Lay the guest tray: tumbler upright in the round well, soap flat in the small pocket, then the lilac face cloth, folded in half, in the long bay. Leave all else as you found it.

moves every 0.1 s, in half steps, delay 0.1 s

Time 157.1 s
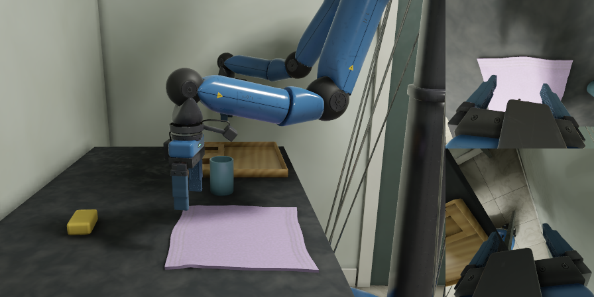C516 R505583663500600500521500598094e569524614 L482582447500600500521500598094e558533471

hold
L503498510
L506496524
L513490547
L519484573
L525482590
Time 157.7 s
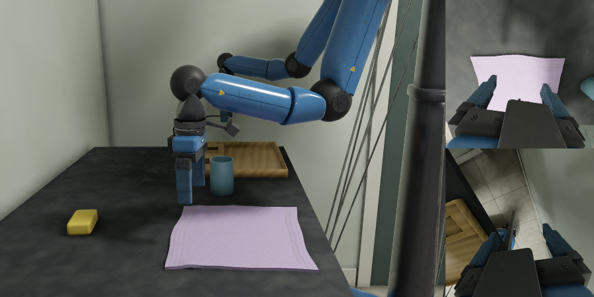C516 R505583663500600500521500598094e568524614 L484581455500600500521500598094e560534473

L526480599
L526480600
L526482600
L528482599
L528480601
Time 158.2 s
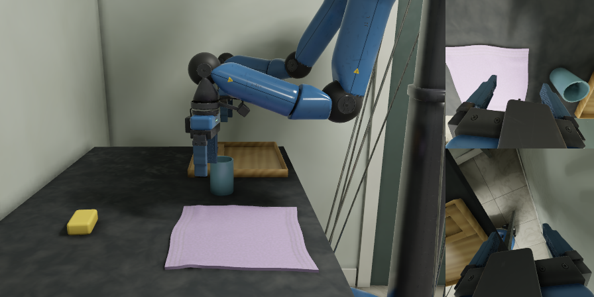C516 R505583663500600500521500598094e568524614 L491576482500600499521501598094e568536479

L528480601502500501500
L526482600503500503500
L524490593
L520498579
L513508553501500498500
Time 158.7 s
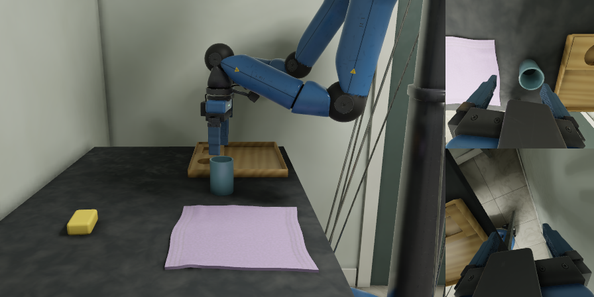C516 R505583663500600500521500598094e568524614 L498572508498600500521500598094e571537483

L506514525501500496500
L501514509
L499508502501500498500
hold
hold
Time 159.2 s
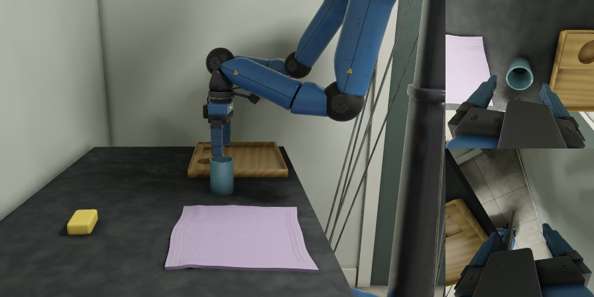C516 R505583663500600500521500598094e568524614 L499574514500600500521500598094e571537485

L500500500
L500508500
L500518500
L502532501499500502500
L501546503499500502496
L499556502
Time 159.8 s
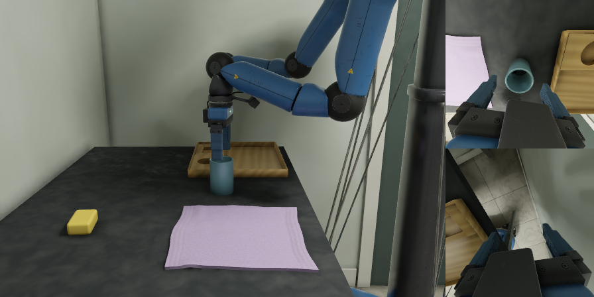C516 R505583663500600500521500598094e569524614 L499579514500600500521500598094e572537485

L500558500500500500494
L502552501
L500542500
L500528500
L500516500500500500467
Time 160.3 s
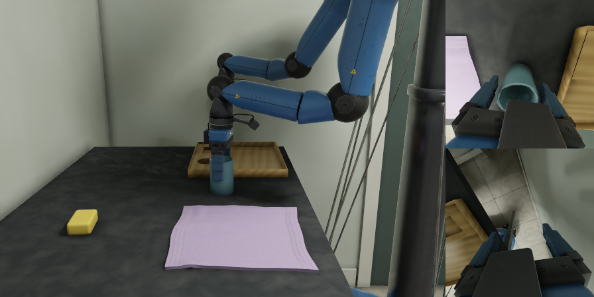C516 R505583663500600500521500598094e568524614 L499593514500600500521500598088e573537484

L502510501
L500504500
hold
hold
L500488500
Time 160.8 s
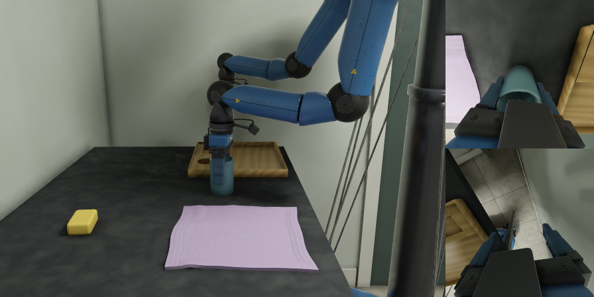C516 R505583663500600500521500598094e568524614 L499595514500600500521500598066e573537484

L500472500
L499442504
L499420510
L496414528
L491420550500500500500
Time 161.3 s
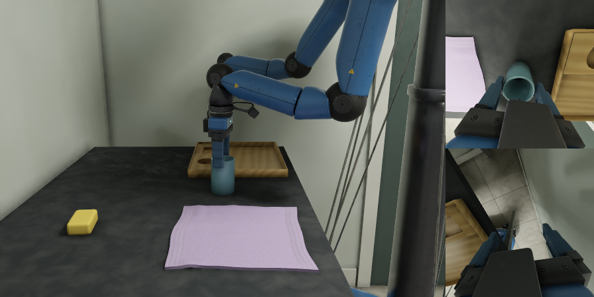C516 R505583663500600500521500598094e568524614 L499582516500600500521500598067e572537485

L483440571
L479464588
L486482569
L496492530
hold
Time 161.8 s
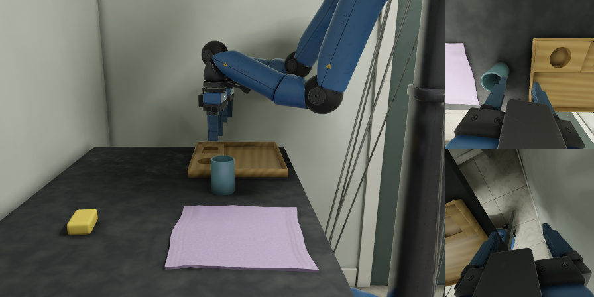C516 R505583663500600500521500598094e568524614 L495570534500600499521501598055e561534494

hold
R502498488 L505498485
R501500473 L509498469501500503517
R501500449 L514498443502500505500
R501500430 L519500422502500505539
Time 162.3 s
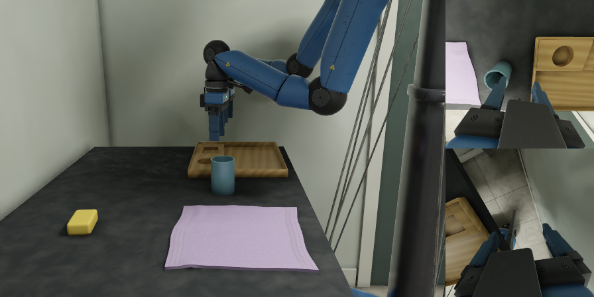C516 R505583659500600500521500598094e569525613 L496570529498600500521500598055e563534492

R503498414 L520506426502500501500
R505498408 L513514445499500497500
R504500406 L506520472498500495500
R502502411 L503520492498500495500
R501502426 L500512500
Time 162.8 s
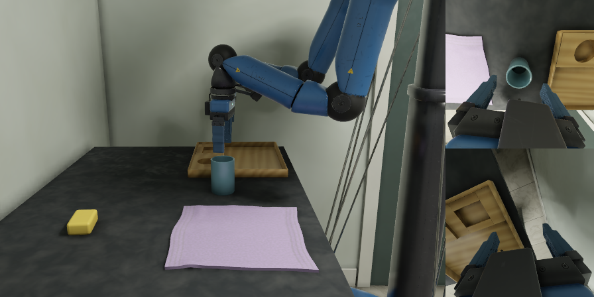C516 R506582632500600501521499598094e578532598 L500574515500600501521499598094e571537485

R502500441 L500506500
R502500458 L500502500
R503500473
R502500484
hold
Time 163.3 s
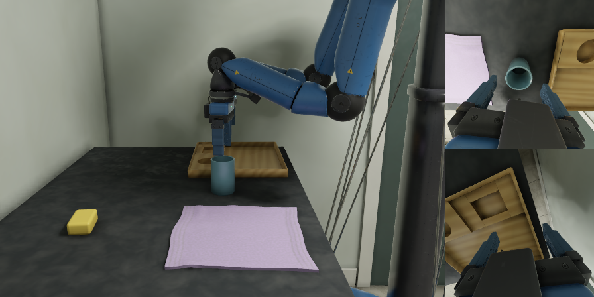C516 R507583622500600500521500598094e581534595 L500574515500600500521500598094e571537485

hold
R500500500
hold
hold
L501508498
L501518498
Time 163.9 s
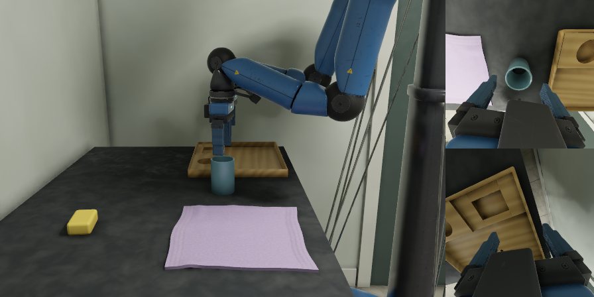C516 R506583622500600500521500598094e581534594 L500575515500600500521500598094e571537485

L502532501
L502546501498500499497
L501556498
L501558498
L501552498502500501495
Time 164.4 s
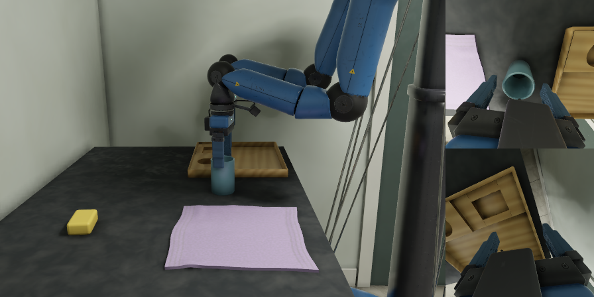C516 R506583622500600500521500598094e581534594 L500585515500600499521500598094e573537484

L500542500
L500528500
L500518500499500502466
L502510501
hold
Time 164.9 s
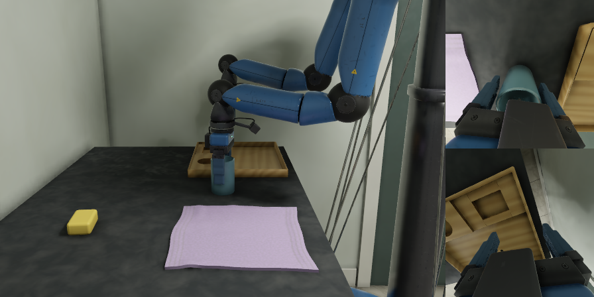C516 R506583622500600500521500598094e581534594 L500595514500600500521500598075e574537484

hold
L500500500
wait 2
L499486502
L499470504
L492442510
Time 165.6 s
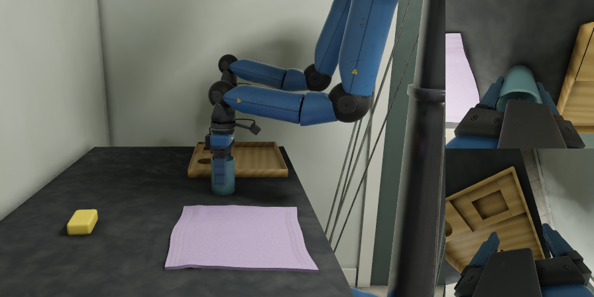C516 R506583622500600500521500598094e581534594 L500595514500600500521500598066e574537484

L487420519
L481410529
L476412538
L476420538504500506500
L480430531508500513500
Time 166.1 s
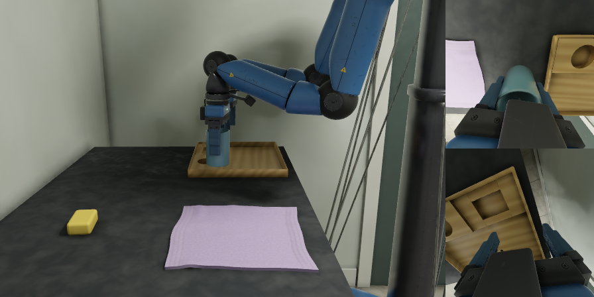C516 R506583622500600500521500598094e581534594 L496575521499600500521500598066e566536488

L488450521508500513500
L493468513506500508500
L495482507502500505500
L497492503
hold
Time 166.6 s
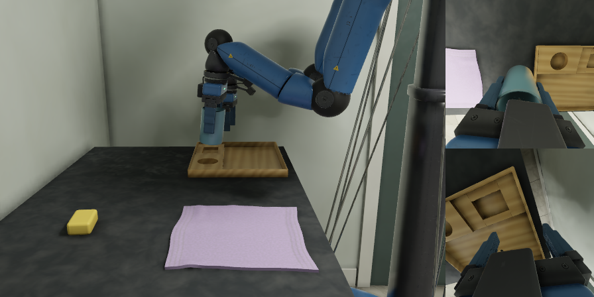C516 R506583622500600500521500598094e581534594 L493562526490599505521497598066e564535490

hold
hold
hold
B500501496
B502502483
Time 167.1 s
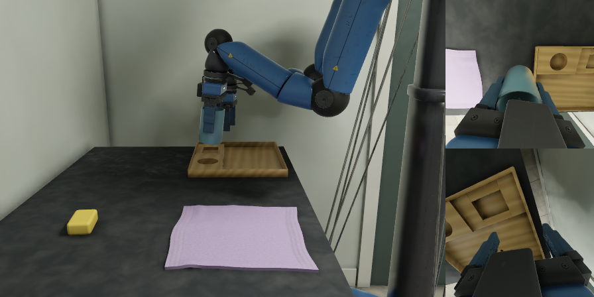C516 R506583622500600500521500598094e581534594 L492562526490599505521497598066e564535490

B503505467
L499498502 B505507452
B506509441
B506509436
B505509436
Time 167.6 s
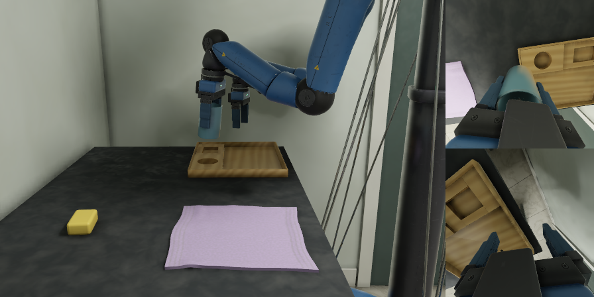C516 R520583636500600500537500593094e588534596 L491562544491599506537497593066e556535495

B505509443
B505507453
B503505468
B501502486
hold
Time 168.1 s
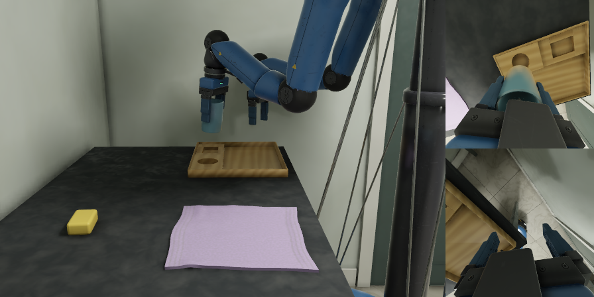C516 R537583647500600500552500585094e598534597 L492562562492599508552497585066e548535504

hold
hold
R499488491 L497510503499500497500
R495476479 L491526507495500496500
R492462468 L485540514492500493500
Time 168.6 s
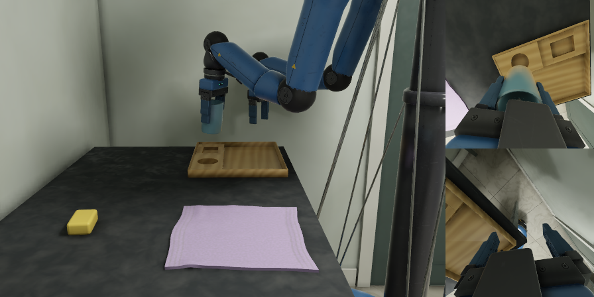C516 R537581646500600500552500585094e598534597 L492564563494600507552497585066e547535504

R491452461 L483548517491500490500
R493460466 L485540512492500493500
R498474476 L491526507495500496500
R500486487 L496512505
R499494496 L499504502
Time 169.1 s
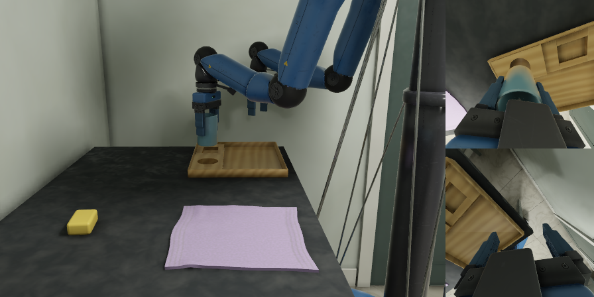C516 R535571638500600500552500585094e599534594 L488575566500600500552500585066e542533509

R501498498
hold
hold
L500506500
L500518500
L502534501
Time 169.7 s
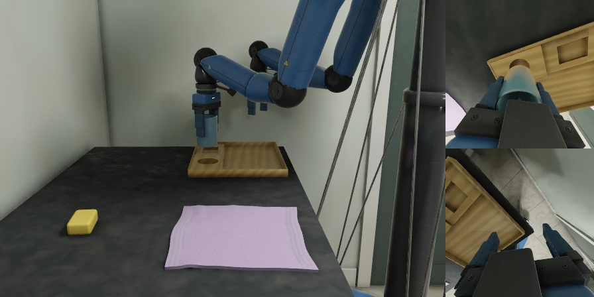C516 R535571637500600500552500585094e599534594 L488576566500600500552500585066e542533509

R500498500 L502546501
L500544500
L501534498
L501524498
L503518499
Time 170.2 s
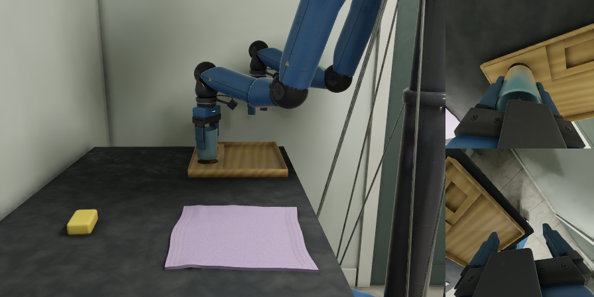C516 R535571638500600500552500585094e598534594 L488587566500600500552500585066e543533508

L502510501
L500506500
hold
hold
hold
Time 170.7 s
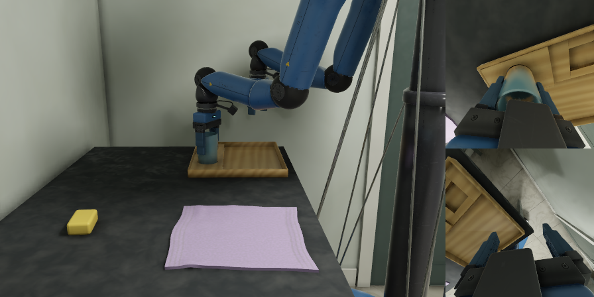C516 R535571638500600500552500585094e598534594 L488590566500600500552500585066e543533508

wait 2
L502504501501500498500
L503508499
L501508498
L500510500
L500510500
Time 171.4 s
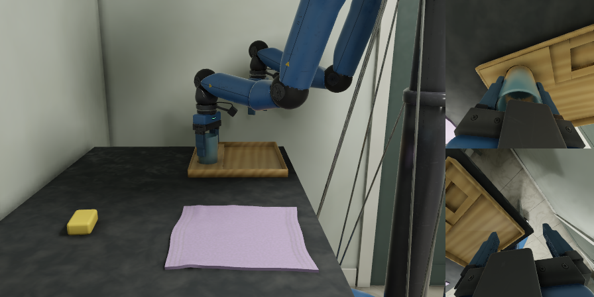C516 R535571638500600500552500585094e598534594 L488592566501600500552499585066e543533508

L502508501
L502508501
L500510500
L500510500
L500498500
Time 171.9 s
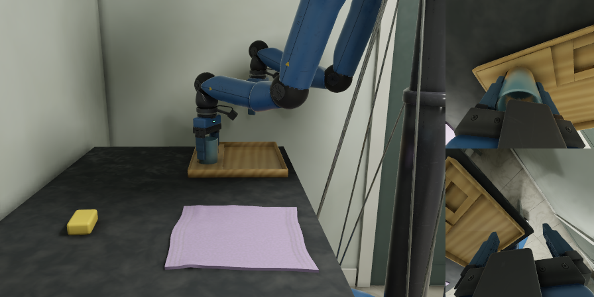C516 R535571637500600500552500585094e598534594 L488594566500600500552500585066e543533508

hold
hold
hold
hold
hold
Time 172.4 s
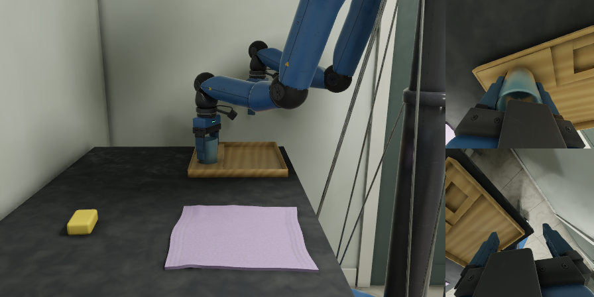C516 R535571638500600500552500585094e598534594 L488594566501600500552500585066e543533508

L500500500500500500525
L500500500
hold
hold
hold
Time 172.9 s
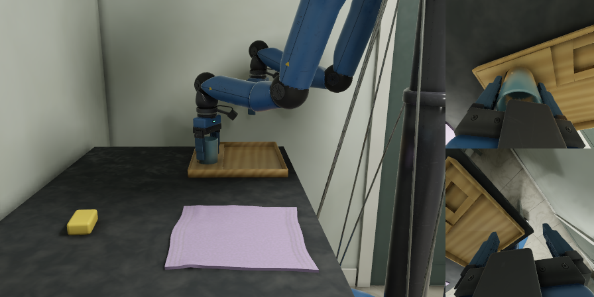C516 R535571638500600500552500585094e598534594 L488594566500600500552500585088e543533508

hold
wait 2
L500484500
L500466500
L500438500
L499416496500502500500
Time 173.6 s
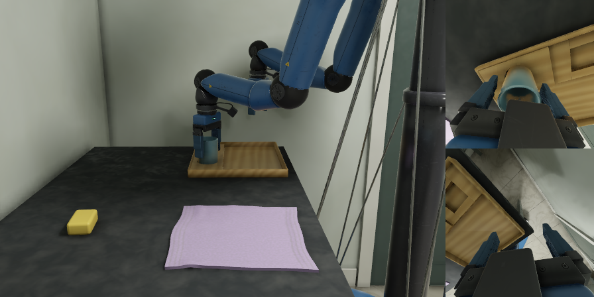C516 R535571638500600500552500585094e598534594 L488591566500600500552499585091e543533508

L488416479500506500500
L472430458498510499500
L457460436498516499500
L447490417500522500500
L443504410500524500500
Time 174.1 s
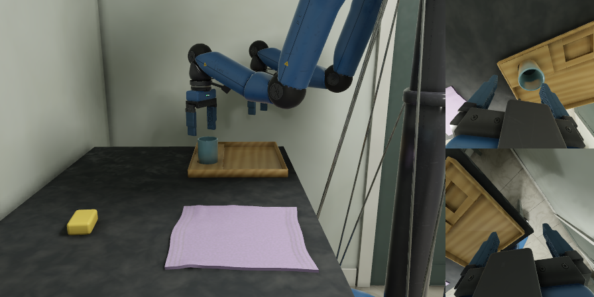C516 R535571638500600500552500585094e598534594 L481572555500600500560500580091e541533505

L443504410498524499500
L443504410498524499500
L442504412499524502500
L443504410499524502500
L443504410497522501500
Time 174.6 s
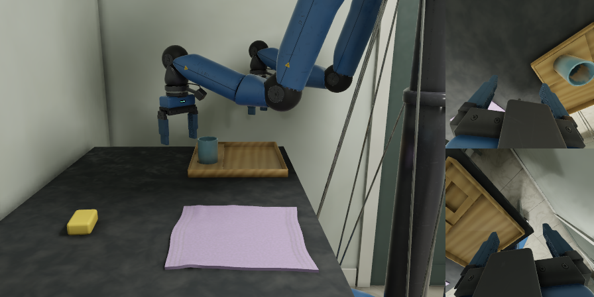C516 R535571637500600500552500585094e598534594 L467573533501600501576499565091e537533500

L440504411497522501500
L440504411499522502497
L443504410500524500500
L442504412500524500500
L442504412499524502500
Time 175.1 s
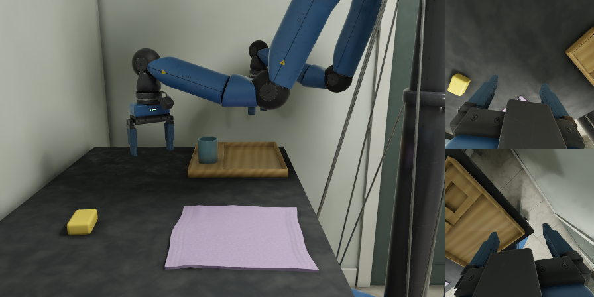C516 R535571637500600500552500585094e598534594 L451575508501600500588499547091e528531494

L442502412497524501500
L442502412497524501497
L442504412499524502495
L443504410499524502500
L444502412499524502500
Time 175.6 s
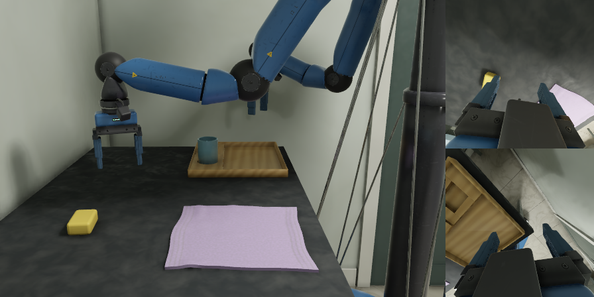C516 R535571638500600500552500585094e598534594 L435576483501600500597499525083e515524486

L448502420499522502500
L455502431499518502500
L468500453500512500500
L480498472500508500500
L489498483
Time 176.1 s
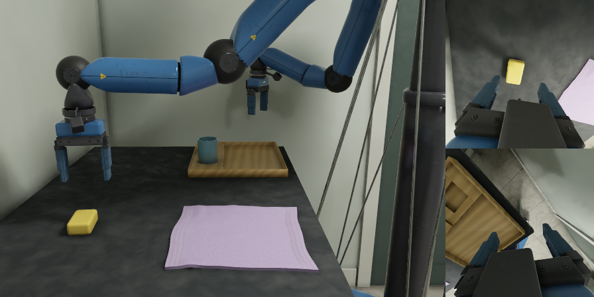C516 R535571637500600500552500585094e598534594 L422577463501600501600499507083e501512476

L493498491497502501500
hold
L500500500
hold
L500500500
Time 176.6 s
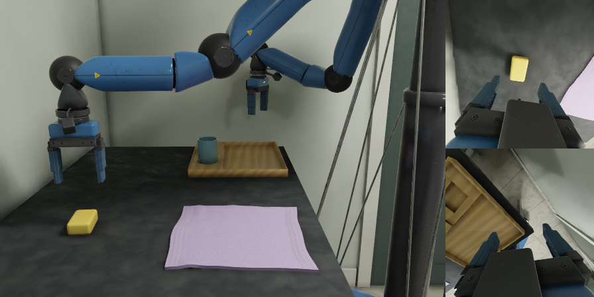C516 R535571637500600500552500585094e598534594 L421577461500600500600500505083e499510475

R500500500 L500500500
R500510500e500510500 L500508500e500510500
R500526500e500526500 L500526500e500528500
R500540500e500540500 L500540500e500540500
R500544500e500544500 L500546500e500544500
R500542500e500542500 L500542500e500544500
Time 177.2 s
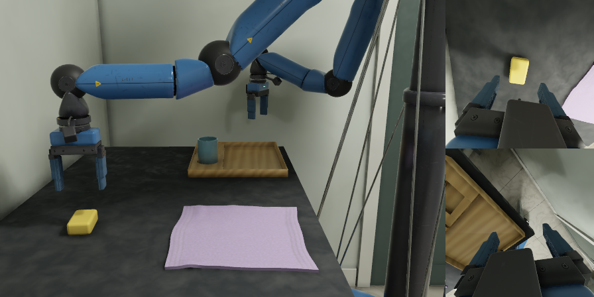C516 R535576637500600500552500585094e598539594 L421582461500600499600500505083e499515475

R500532500e500538500 L500532500e502538501
R502516501e500520500 L500514500e502522501
hold
hold
R501500498
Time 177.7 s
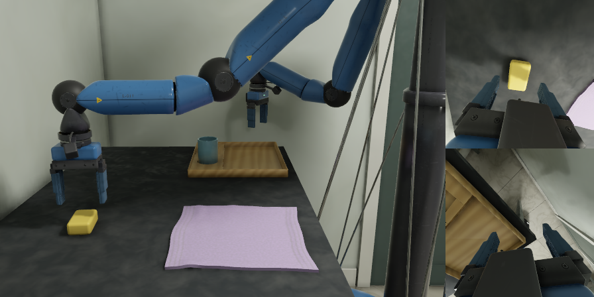C516 R535583638500600500552500585094e598547594 L421589461500600499600500505083e499523475

hold
L500502500
L500506500
L501512498502500501500
L501524496502498501500
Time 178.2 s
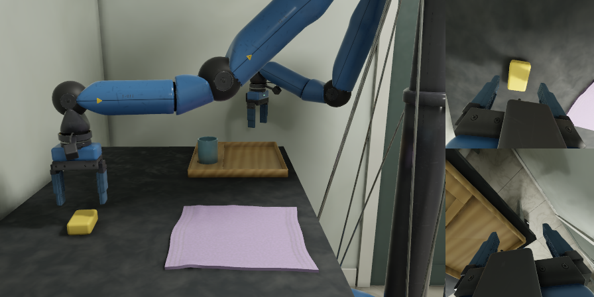C516 R535583637500600500552500585094e598547594 L421590461500600499600500505083e499522475

L500536494502496501493
L499540496500496500500
L499536497499498502491
L500526500
L500514500
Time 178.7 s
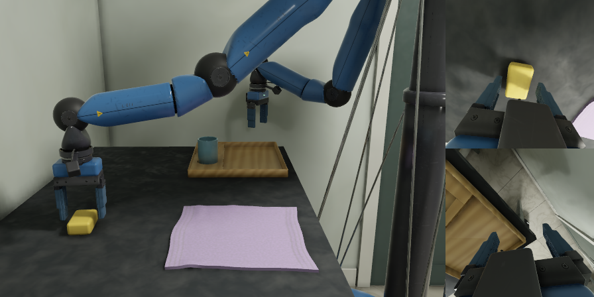C516 R535583637500600500552500585094e598547594 L421599460500600500600500507074e497520474

L500506500500500500500
hold
hold
L501500498500500500467
hold
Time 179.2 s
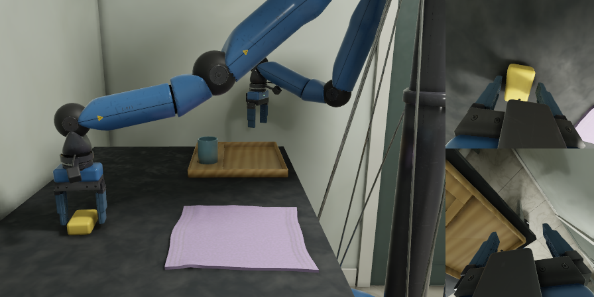C516 R535583637500600500552500585094e598547594 L421601460500600500600500507074e496519474

L500500500
hold
hold
hold
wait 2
L503488503
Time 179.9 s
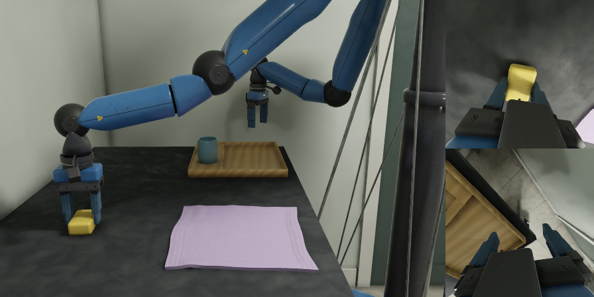C516 R535583637500600500552500585094e598547594 L420601460500600500600500507050e496519474

L505474510
L512466538
L522464569
L527474590500502500500
L531484598
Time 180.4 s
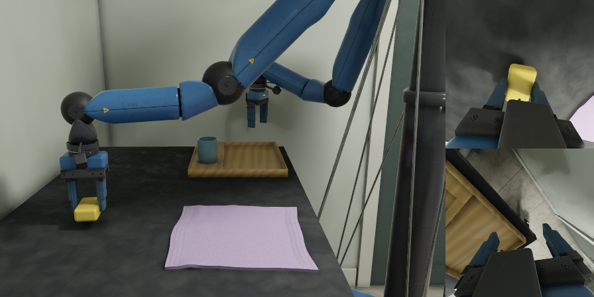C516 R535583637500600500552500585094e598547594 L424594470499600500600501507050e504529481

L532490601501502498500
L530494600501502498500
L531496598
L531496598500502500500
L530494600
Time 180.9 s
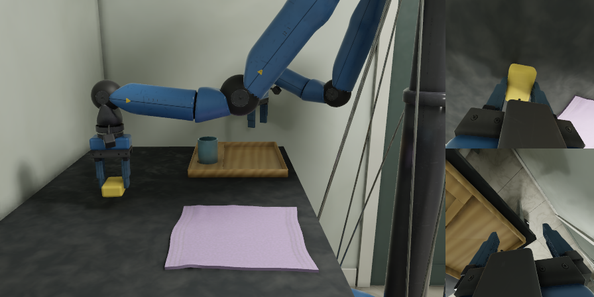C516 R535583637500600500552500585094e598547594 L431592495500600500600500505050e511534490

L530494600500502500500
L530494600
L531494598503502499500
L533494599503504499500
L533494599
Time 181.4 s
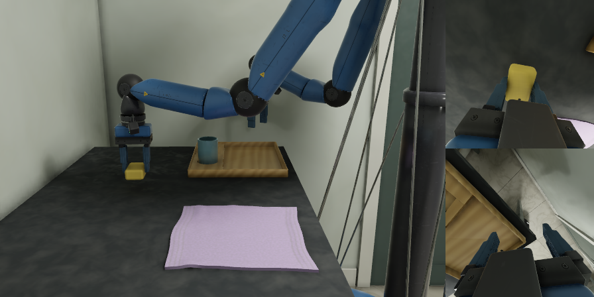C516 R535583637500600500552500585094e598547594 L440591522500600500600500504050e517536501

L535494598500502500500
L536494596
L540494595500502500500
L543492594
L546494593
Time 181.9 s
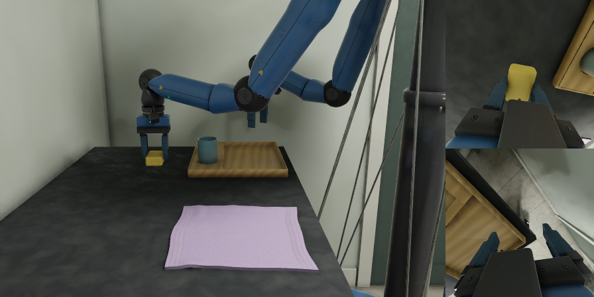C516 R535583637500600500552500585094e598547594 L451589552500600499600500501050e520535513

L548494591503502499500
L551494590
L556494588500502500500
L559492585
L562492582500502500500
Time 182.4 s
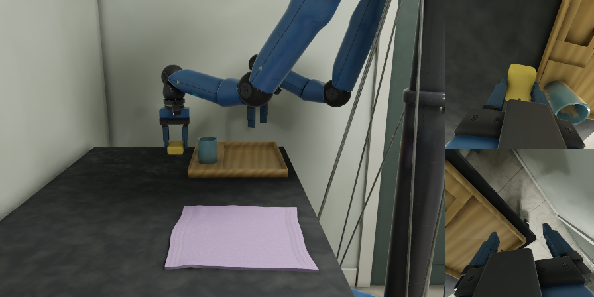C516 R535583637500600500552500585094e598547594 L463588575500600500600500500050e523533522

L565494580
L565496579503504499500
L565496580
L564500576500502500500
L554510564
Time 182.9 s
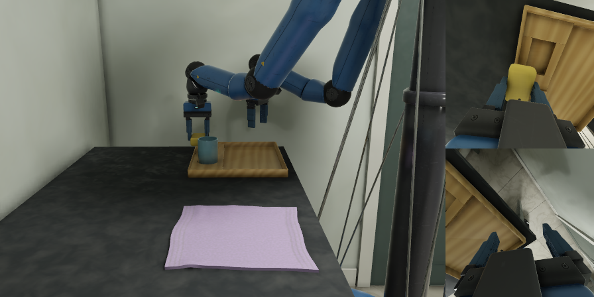C516 R535583637500600500552500585094e598547594 L483587599500600500600500498050e530529536

L541520546
L521524524
L506524506
L498516499
L498508499
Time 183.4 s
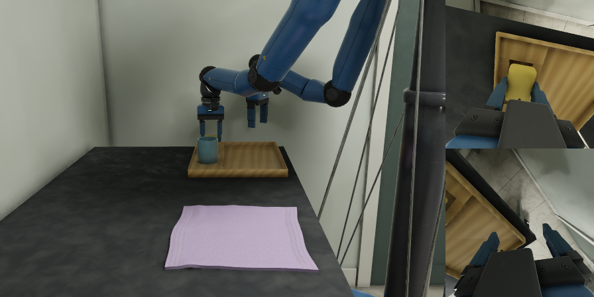C516 R535583638500600500552500585094e598547594 L490593608500600500600500497050e531526540

hold
hold
hold
hold
L499502497
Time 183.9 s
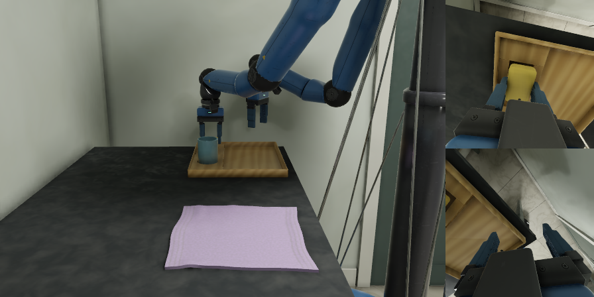C516 R535583637500600500552500585094e598547594 L490594608500600500600500497050e531526540

L498504495
L499506497
L500508500
L500508500
L501510498
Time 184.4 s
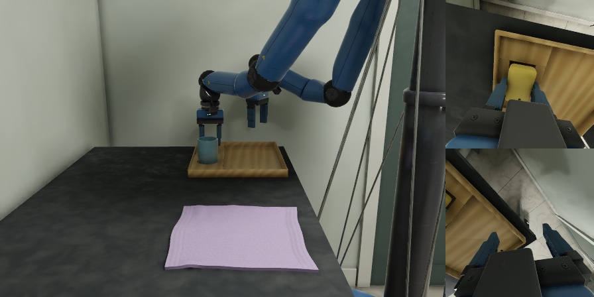C516 R535583637500600500552500585094e598547594 L489596607500600500600500497050e531526540

L500510500
L500510500
L500508500
L501510498
L500510500
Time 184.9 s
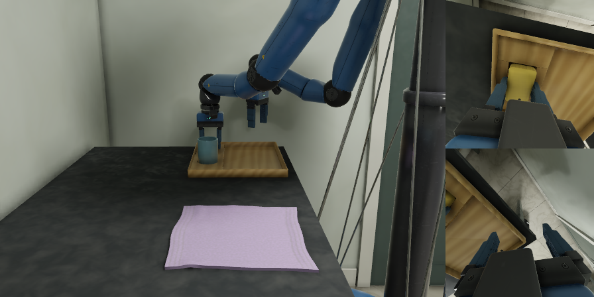C516 R535583637500600500552500585094e598547594 L489599607500600500600500497050e531525541

L500510500
L503512499
L500500500500500500500
hold
L500500500
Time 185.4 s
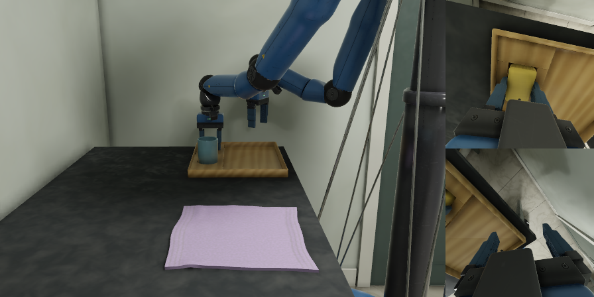C516 R535583637500600500552500585094e598547594 L489599608500600500600500497050e530525541

hold
hold
hold
L501500498500500500514
hold
hold
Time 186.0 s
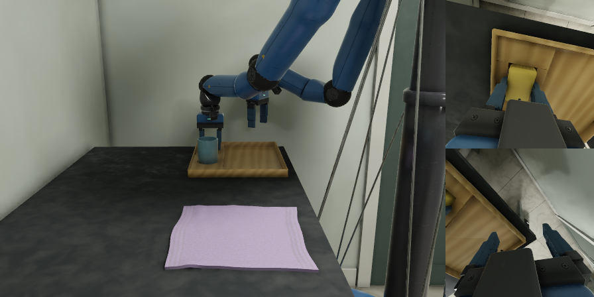C516 R535583637500600500552500585094e598547594 L489600608500600500600500497050e531525541

hold
hold
hold
hold
hold
hold
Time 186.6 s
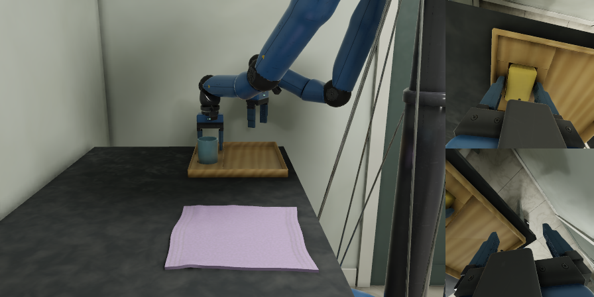C516 R535583637500600500552500585094e598547594 L489600607500600500600500497064e531526540

hold
L502488501
L501472498
L499450491
L497432484
L494422475499500497500
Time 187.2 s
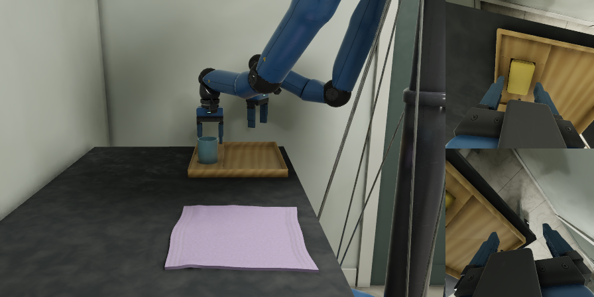C516 R535583637500600500552500585094e598547594 L489592606500600500600500497064e531527539

L492420468
L494432468
L495446473
L496462482
L498476489
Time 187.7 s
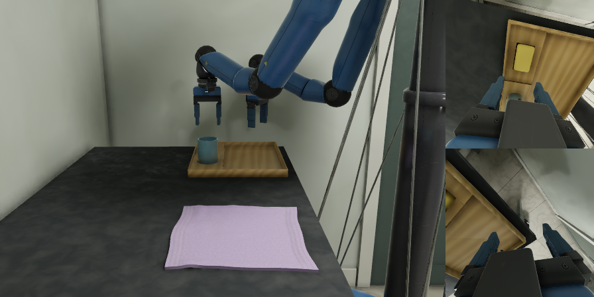C516 R535583637500600500552500585094e598547594 L487573599500600500600500497064e532531534

L498488493
L499494497
hold
hold
hold
B498502501
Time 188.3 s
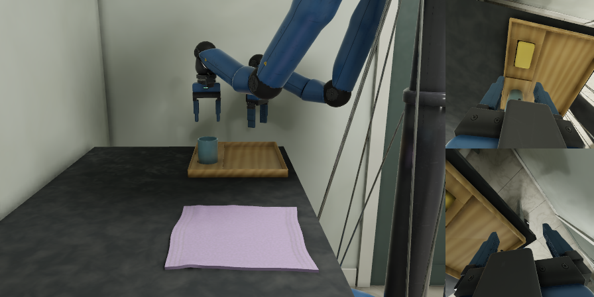C516 R535583637500600500552500585094e598547594 L487571598501600500600499497064e531531534

B491506505
B481512510
B471518514
B463523518
B457527522
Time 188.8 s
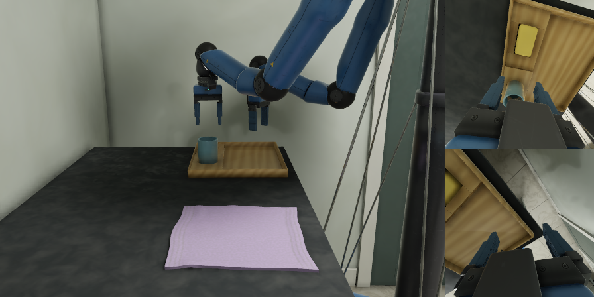C516 R536584622500600500549500587094e602547581 L490571580501600499600499501064e537531518

B454530524
B452530525
B453529524
B455528523
B460526521
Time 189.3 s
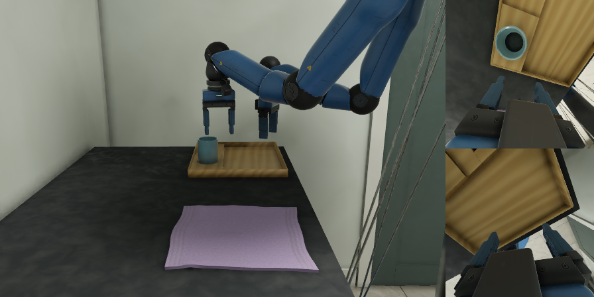C516 R541583591500600500541500591094e609547558 L499571545501600500600499510064e549531491

B467521517
B475516513
B485510508
hold
hold
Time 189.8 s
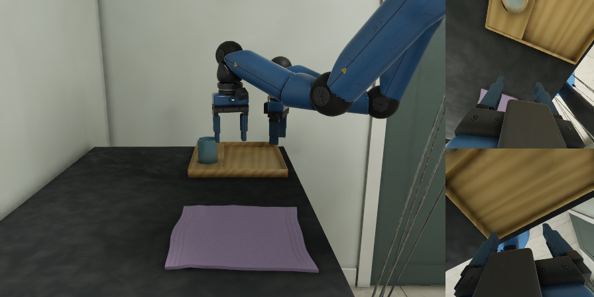C516 R546583571500600501537500593094e615547541 L506570524500600501599499515064e560531470

hold
hold
hold
R503496492 L503496492
R497500484500492500500 L502502484
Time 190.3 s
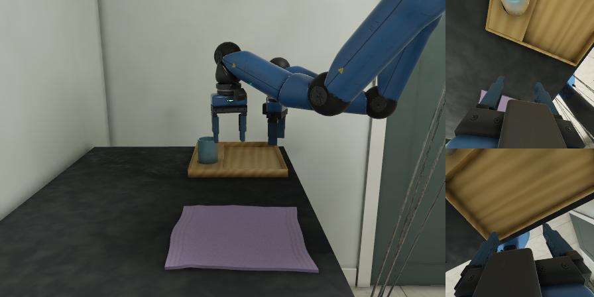C516 R545583573500600500537500593094e615547541 L505571525501600500599499515064e559531470

R487504470500482500500 L501508468500502500500
R477508445500466500500 L500516441500504500500
R469510421500452500500 L500520415500506500500
R464510404500444500500 L502522399501506503500
R463508400500440500500 L503522395501506503500
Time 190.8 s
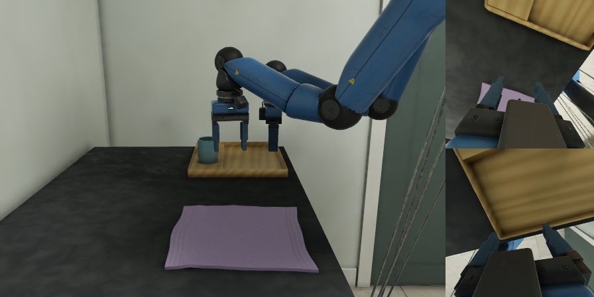C516 R540586558500600500507500600094e614547537 L505575510500600500599500511064e563537461

R465510402500440500500 L503522395501506503500
R463510406499438502500 L503524397499506502500
R463510408497438501500 L503524397498506499500
R463510406498442499487 L502524394498506499495
R462510404499446502500 L502524394498506499500
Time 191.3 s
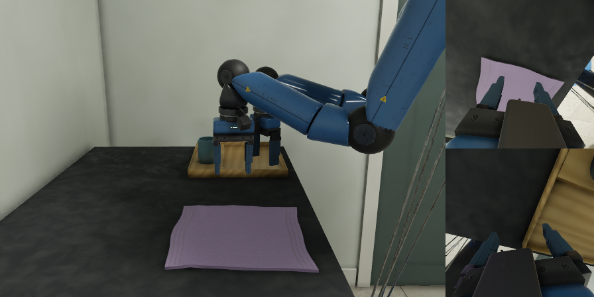C516 R528589529500600500446500584094e607545530 L506582478499600501600501505064e575546442

R463510402499448502475 L502524394497504497490
R463510402500448500500 L503524395497504497500
R463510402498448499473 L503524395498506499485
R463510402497444501500 L501524396499506502500
R464512404499442502486 L501524396499506502492
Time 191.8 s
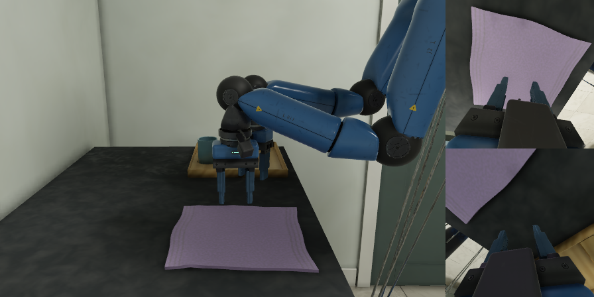C516 R519592504500600500414500552056e598540522 L507588451500600501600500500049e581548434

R467512414499440502500 L503526397497506501500
R471512426497442501500 L501528401497506501500
R475516438498460499500 L502530416500506500500
R480520450500480500500 L499528436
R487520470499492502500 L498524463
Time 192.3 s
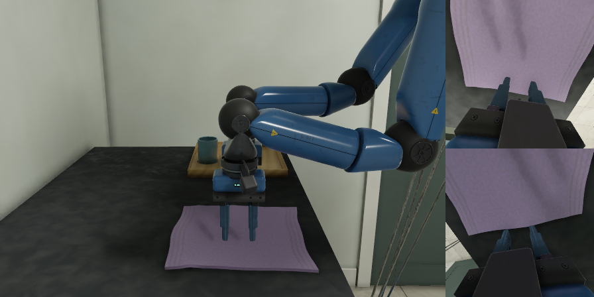C516 R511596483501600500400501507042e587532511 L507595426500600501600500495041e586549429

R496518488499498502497 L500520483
R499510497499500502497 L501512496
R500504500500502500497 L502504501
hold
R500500500500500500500
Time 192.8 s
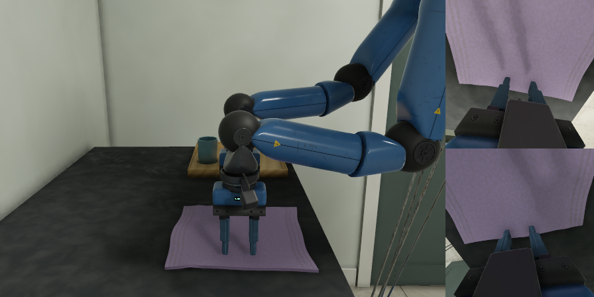C516 R510599480500600500400500505039e584529509 L507599422500600501600500495041e587550428

hold
L500500500
hold
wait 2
R503508497 L500506494498500499500
R506514496500502500500 L500514489
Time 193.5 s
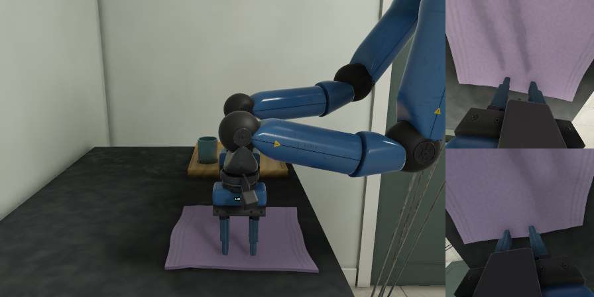C516 R510600480500600500400500505039e584529509 L507600422500600500600500495041e587550428

R505516498 L499518491
R501516498 L499516496
R500512500 L500512500499502502500
R500506500 L500506500
R500504500 L500504500500500500497
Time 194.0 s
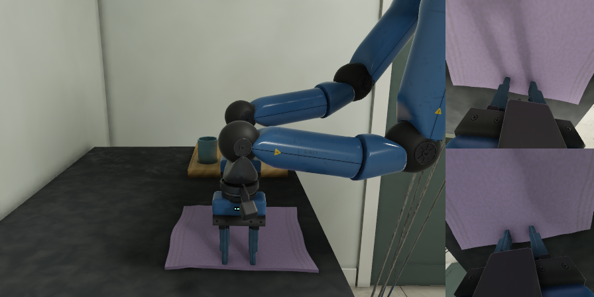C516 R511603480500600500400500506039e584529508 L507604421499600500600500494041e587550428

L500504500500500500496
L500502500500500500508
hold
hold
hold
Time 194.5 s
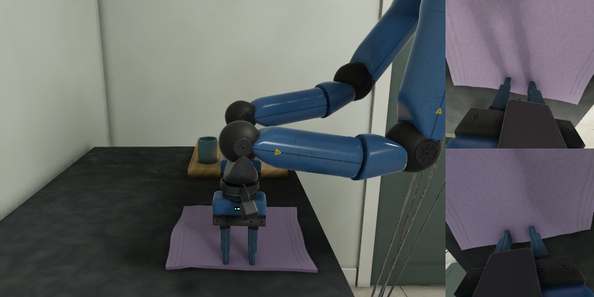C516 R511604480500600500400500506039e583528508 L507604421499600500600501494039e587550428

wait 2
R499504502498500499490 L502504501501500498490
R501506503498500499490 L501506503501502498490
R501508503501500498490 L501506504501502498490
R501506504501500498490
R501506504500500500490 L501504504501500498490
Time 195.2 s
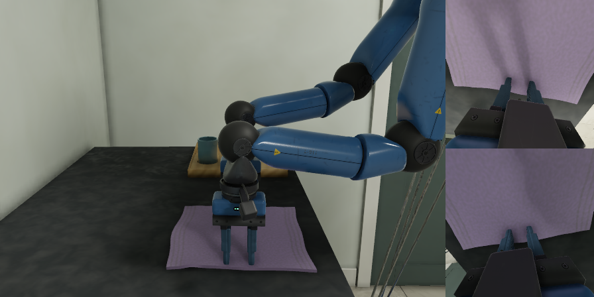C516 R511604480500600500400500506030e583528508 L507604421500600500600500494030e586549428

R500508506500500500490 L501504504501500498490
R500508506501500498490 L501506504500500500490
R502508507503500499490 L501506504500500500490
R502508507502500501493 L502506505501500498491
R502508505500500500494 L501506504501500498494
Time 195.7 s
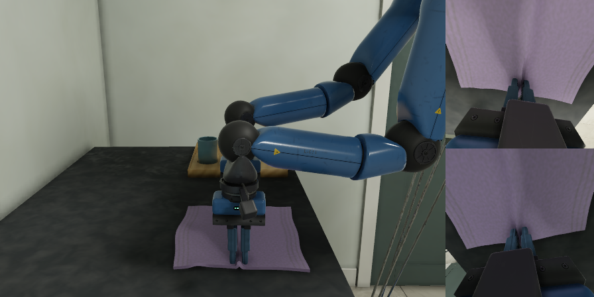C516 R511604480500600500400500506006e584529509 L507604421500600500600500494008e586549428

hold
hold
R501494504502500501500 L501492503501500503500
R501480504501500503500 L501478503502500505500
R501454503502500507490 L499452502502500507490
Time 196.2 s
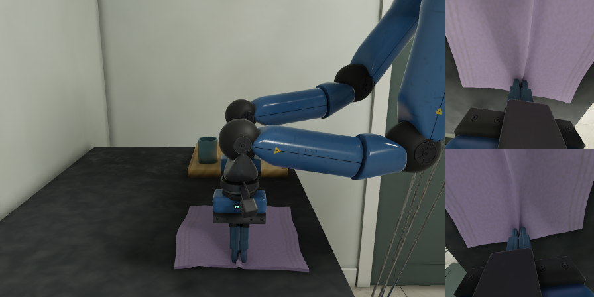C516 R511603481499600500400499506005e584529509 L507602422499600500600501494005e587550429

R502428501502502511500 L502428501500500511500
R502416501501502515500 L503416499501500515500
R502414501501500515500 L503412499501500515500
R500412500502500513500 L500412500502500513500
R497412501504500514500 L499414502501500515500
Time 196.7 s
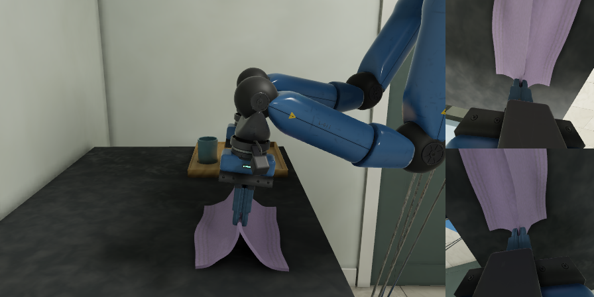C516 R511582481487599500401487506004e591535511 L507582422487599501599513494004e590550429

R497414509503500516500 L499416510501500520500
R498420523503500516500 L498420523500500523500
R501438551500500511500 L500438553501500520500
R501460581500500506500 L501460581504500514500
R497482599 L499480597
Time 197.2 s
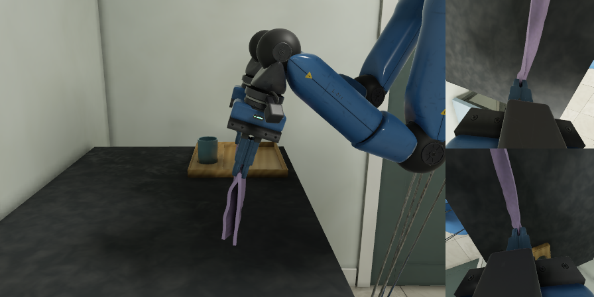C516 R511562489476597502403476506004e594536512 L507562430470595502595530494004e591550429

R497498605502498501500 L498496606
R496504607 L498504607
R497502605 L498504606503500499500
R499502604 L501504604
R499502604 L501504604503500499500
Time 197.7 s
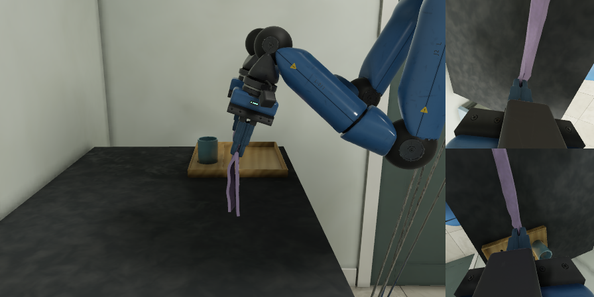C516 R510561518475597502403475505004e596539524 L507560459469595503595531495004e588550433

R498502606 L498504606503500499500
R498502606 L498502607501498496500
R498502606502498501500 L498502607
R497502605 L498504606501500496500
R497502605 L500504606499500496500
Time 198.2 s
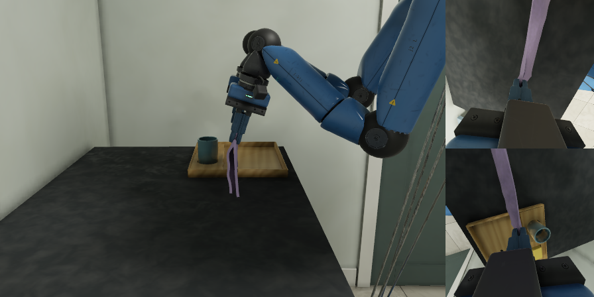C516 R509562547475597502403475504004e596540535 L507561488471596503596529496004e579547444

R498500606 L500502606498498495500
R499500604 L498500606
R499500604 L498502607
R499500604 L500502606
R498500606 L498500606
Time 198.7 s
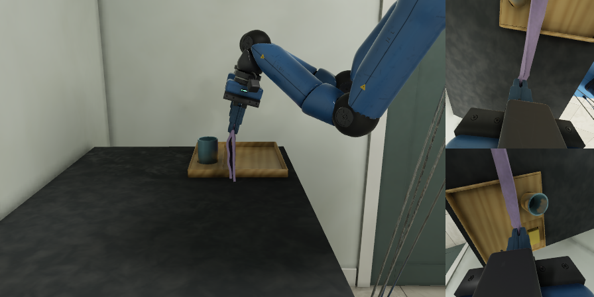C516 R509562576475597502403475504004e593536547 L507562517474597501597526496004e571540460

R498500606 L498500606
R499500604 L498502606
R499500604501498503500 L500502606500498500500
R500500602 L500502602
R500506585 L499506587
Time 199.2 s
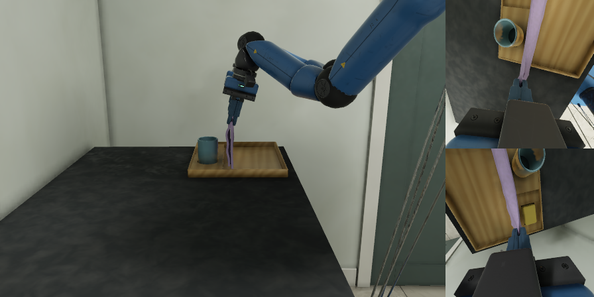C516 R508563605475597501403475503004e588529561 L507562546474597501597526497004e565528479

R501512564 L500514566
R501514534 L500516536
R500512511 L498514512
R500508500 L500508500
R499502497500500500500 L501504498
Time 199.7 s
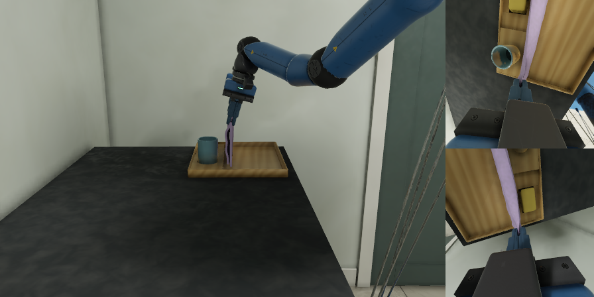C516 R508566617474597502403474503004e587523569 L506566558474597501597526497004e563518489

hold
L500500500
hold
hold
hold
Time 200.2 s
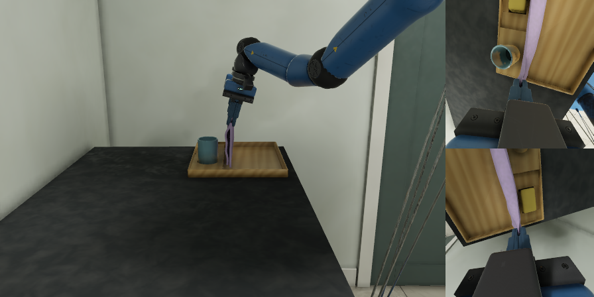C516 R508567617475597501403475503004e586523569 L506566558474597501597526497004e563518489

hold
R504504499 L503506499
R509512499 L507514498
R515524499 L516524497
R524532498499498502500 L524534498
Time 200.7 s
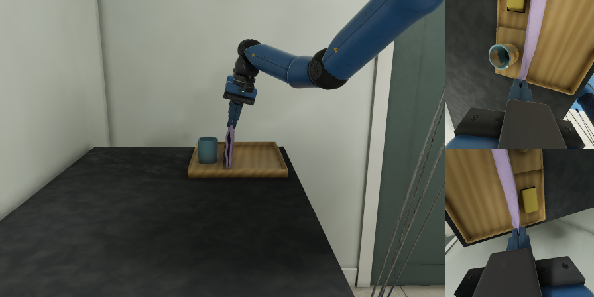C516 R509569616475597501403475503004e587524568 L507568557474597501597526497004e563519489

R535540498499498504500 L535542498501498503500
R541544498500500506500 L541544498501498504500
R544544496500500506500 L546546497501500504500
R547544498501500504500 L547544498501500504500
R547546498501500504500 L546544497500500506500
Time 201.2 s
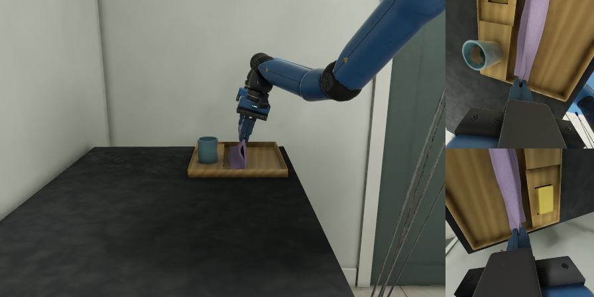C516 R520580616471596501404471503004e596532565 L518580557472596501596528497004e570525485

R546546497501500504500 L546546497500500506500
R545544499500500506500 L547546500501500504500
R546544497 L545544499501500504500
R545540499501500504500 L546538497501500504500
R543534498501500504500 L544534496501500504500
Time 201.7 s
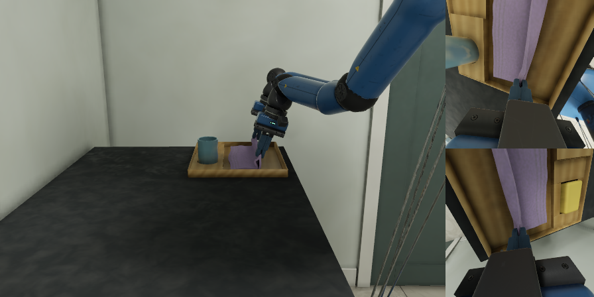C516 R532593615467595501405467503004e608540560 L530593557467594501594533497004e578531482

R537526498 L534526499
R526518499 L526518499
R517510500 L517510500
R511506500 L511506500
R504502499 L506502500
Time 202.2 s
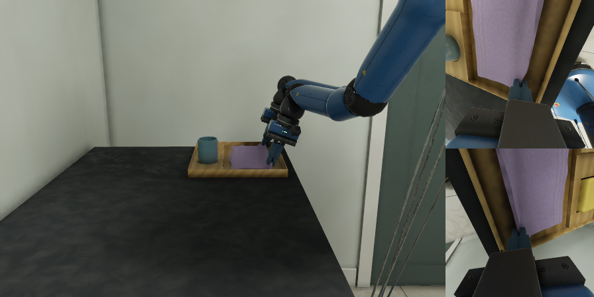C516 R540598615466594501406466503004e615543556 L538599556466594501594534497004e583533480

R503500499
hold
R500500500
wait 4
R500498500500500500520 L501500498500500500520
hold
L500500500
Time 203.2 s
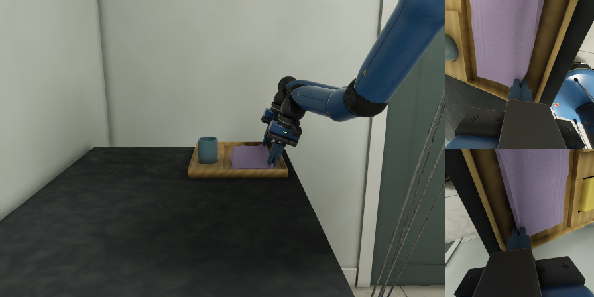C516 R540599615466594501406466503004e615543556 L539599556466594501594534497004e583534480

hold
hold
hold
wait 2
R503496499 L503496499
R504488499 L504488499
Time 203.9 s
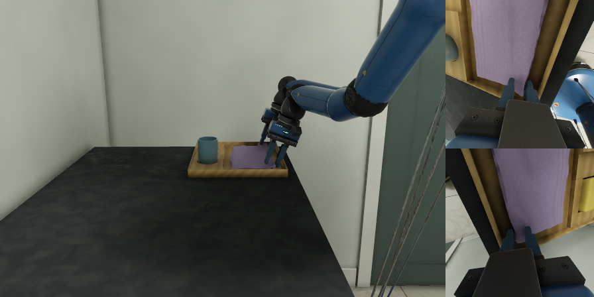C516 R540599615466594501406466503024e615543556 L539599556466594501594534497024e583533480

R509476499 L509476499
R513462498 L511462498
R513442500500500500522 L511442498500500500522
R509422499 L511422500
R504416499500500500539 L506416500500500500539
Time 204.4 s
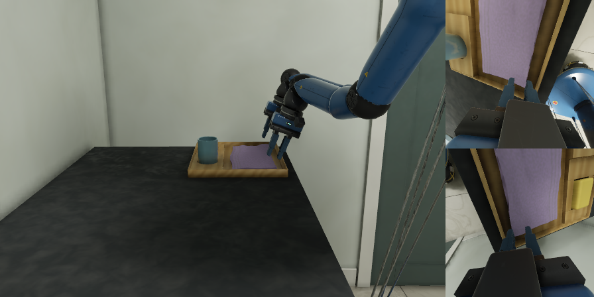C516 R543590615466594501406466503024e616544555 L541590556466594502594534497024e584535479

R502424501 L502424501
R500440500498500499532 L500442500498500499540
R500462500 L500462500498500499528
R500480500500500500504 L500478500500500500514
R500488500 L500488500
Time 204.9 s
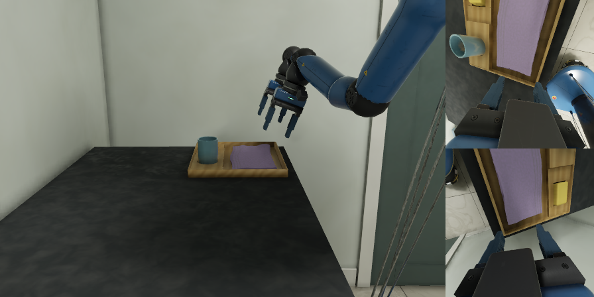C516 R544572615466594501406466503069e614542558 L542572556466594502594534497069e584534480

L500494500
hold
hold
hold
hold
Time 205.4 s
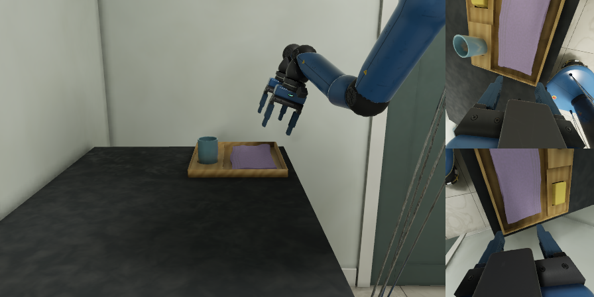C516 R544570615466594501406466503070e614542558 L542570556466594502594534497070e584533480

hold
hold
hold
hold
hold
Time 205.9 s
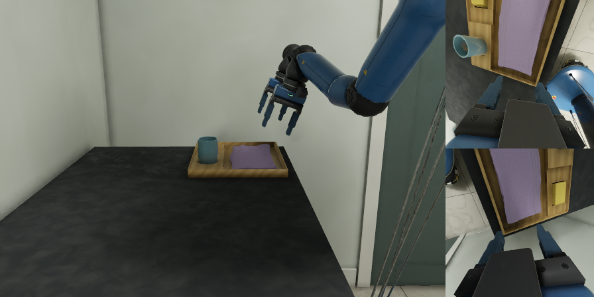C516 R544571615466594501406466503070e614542558 L542570556466594502594534497070e584533481

done
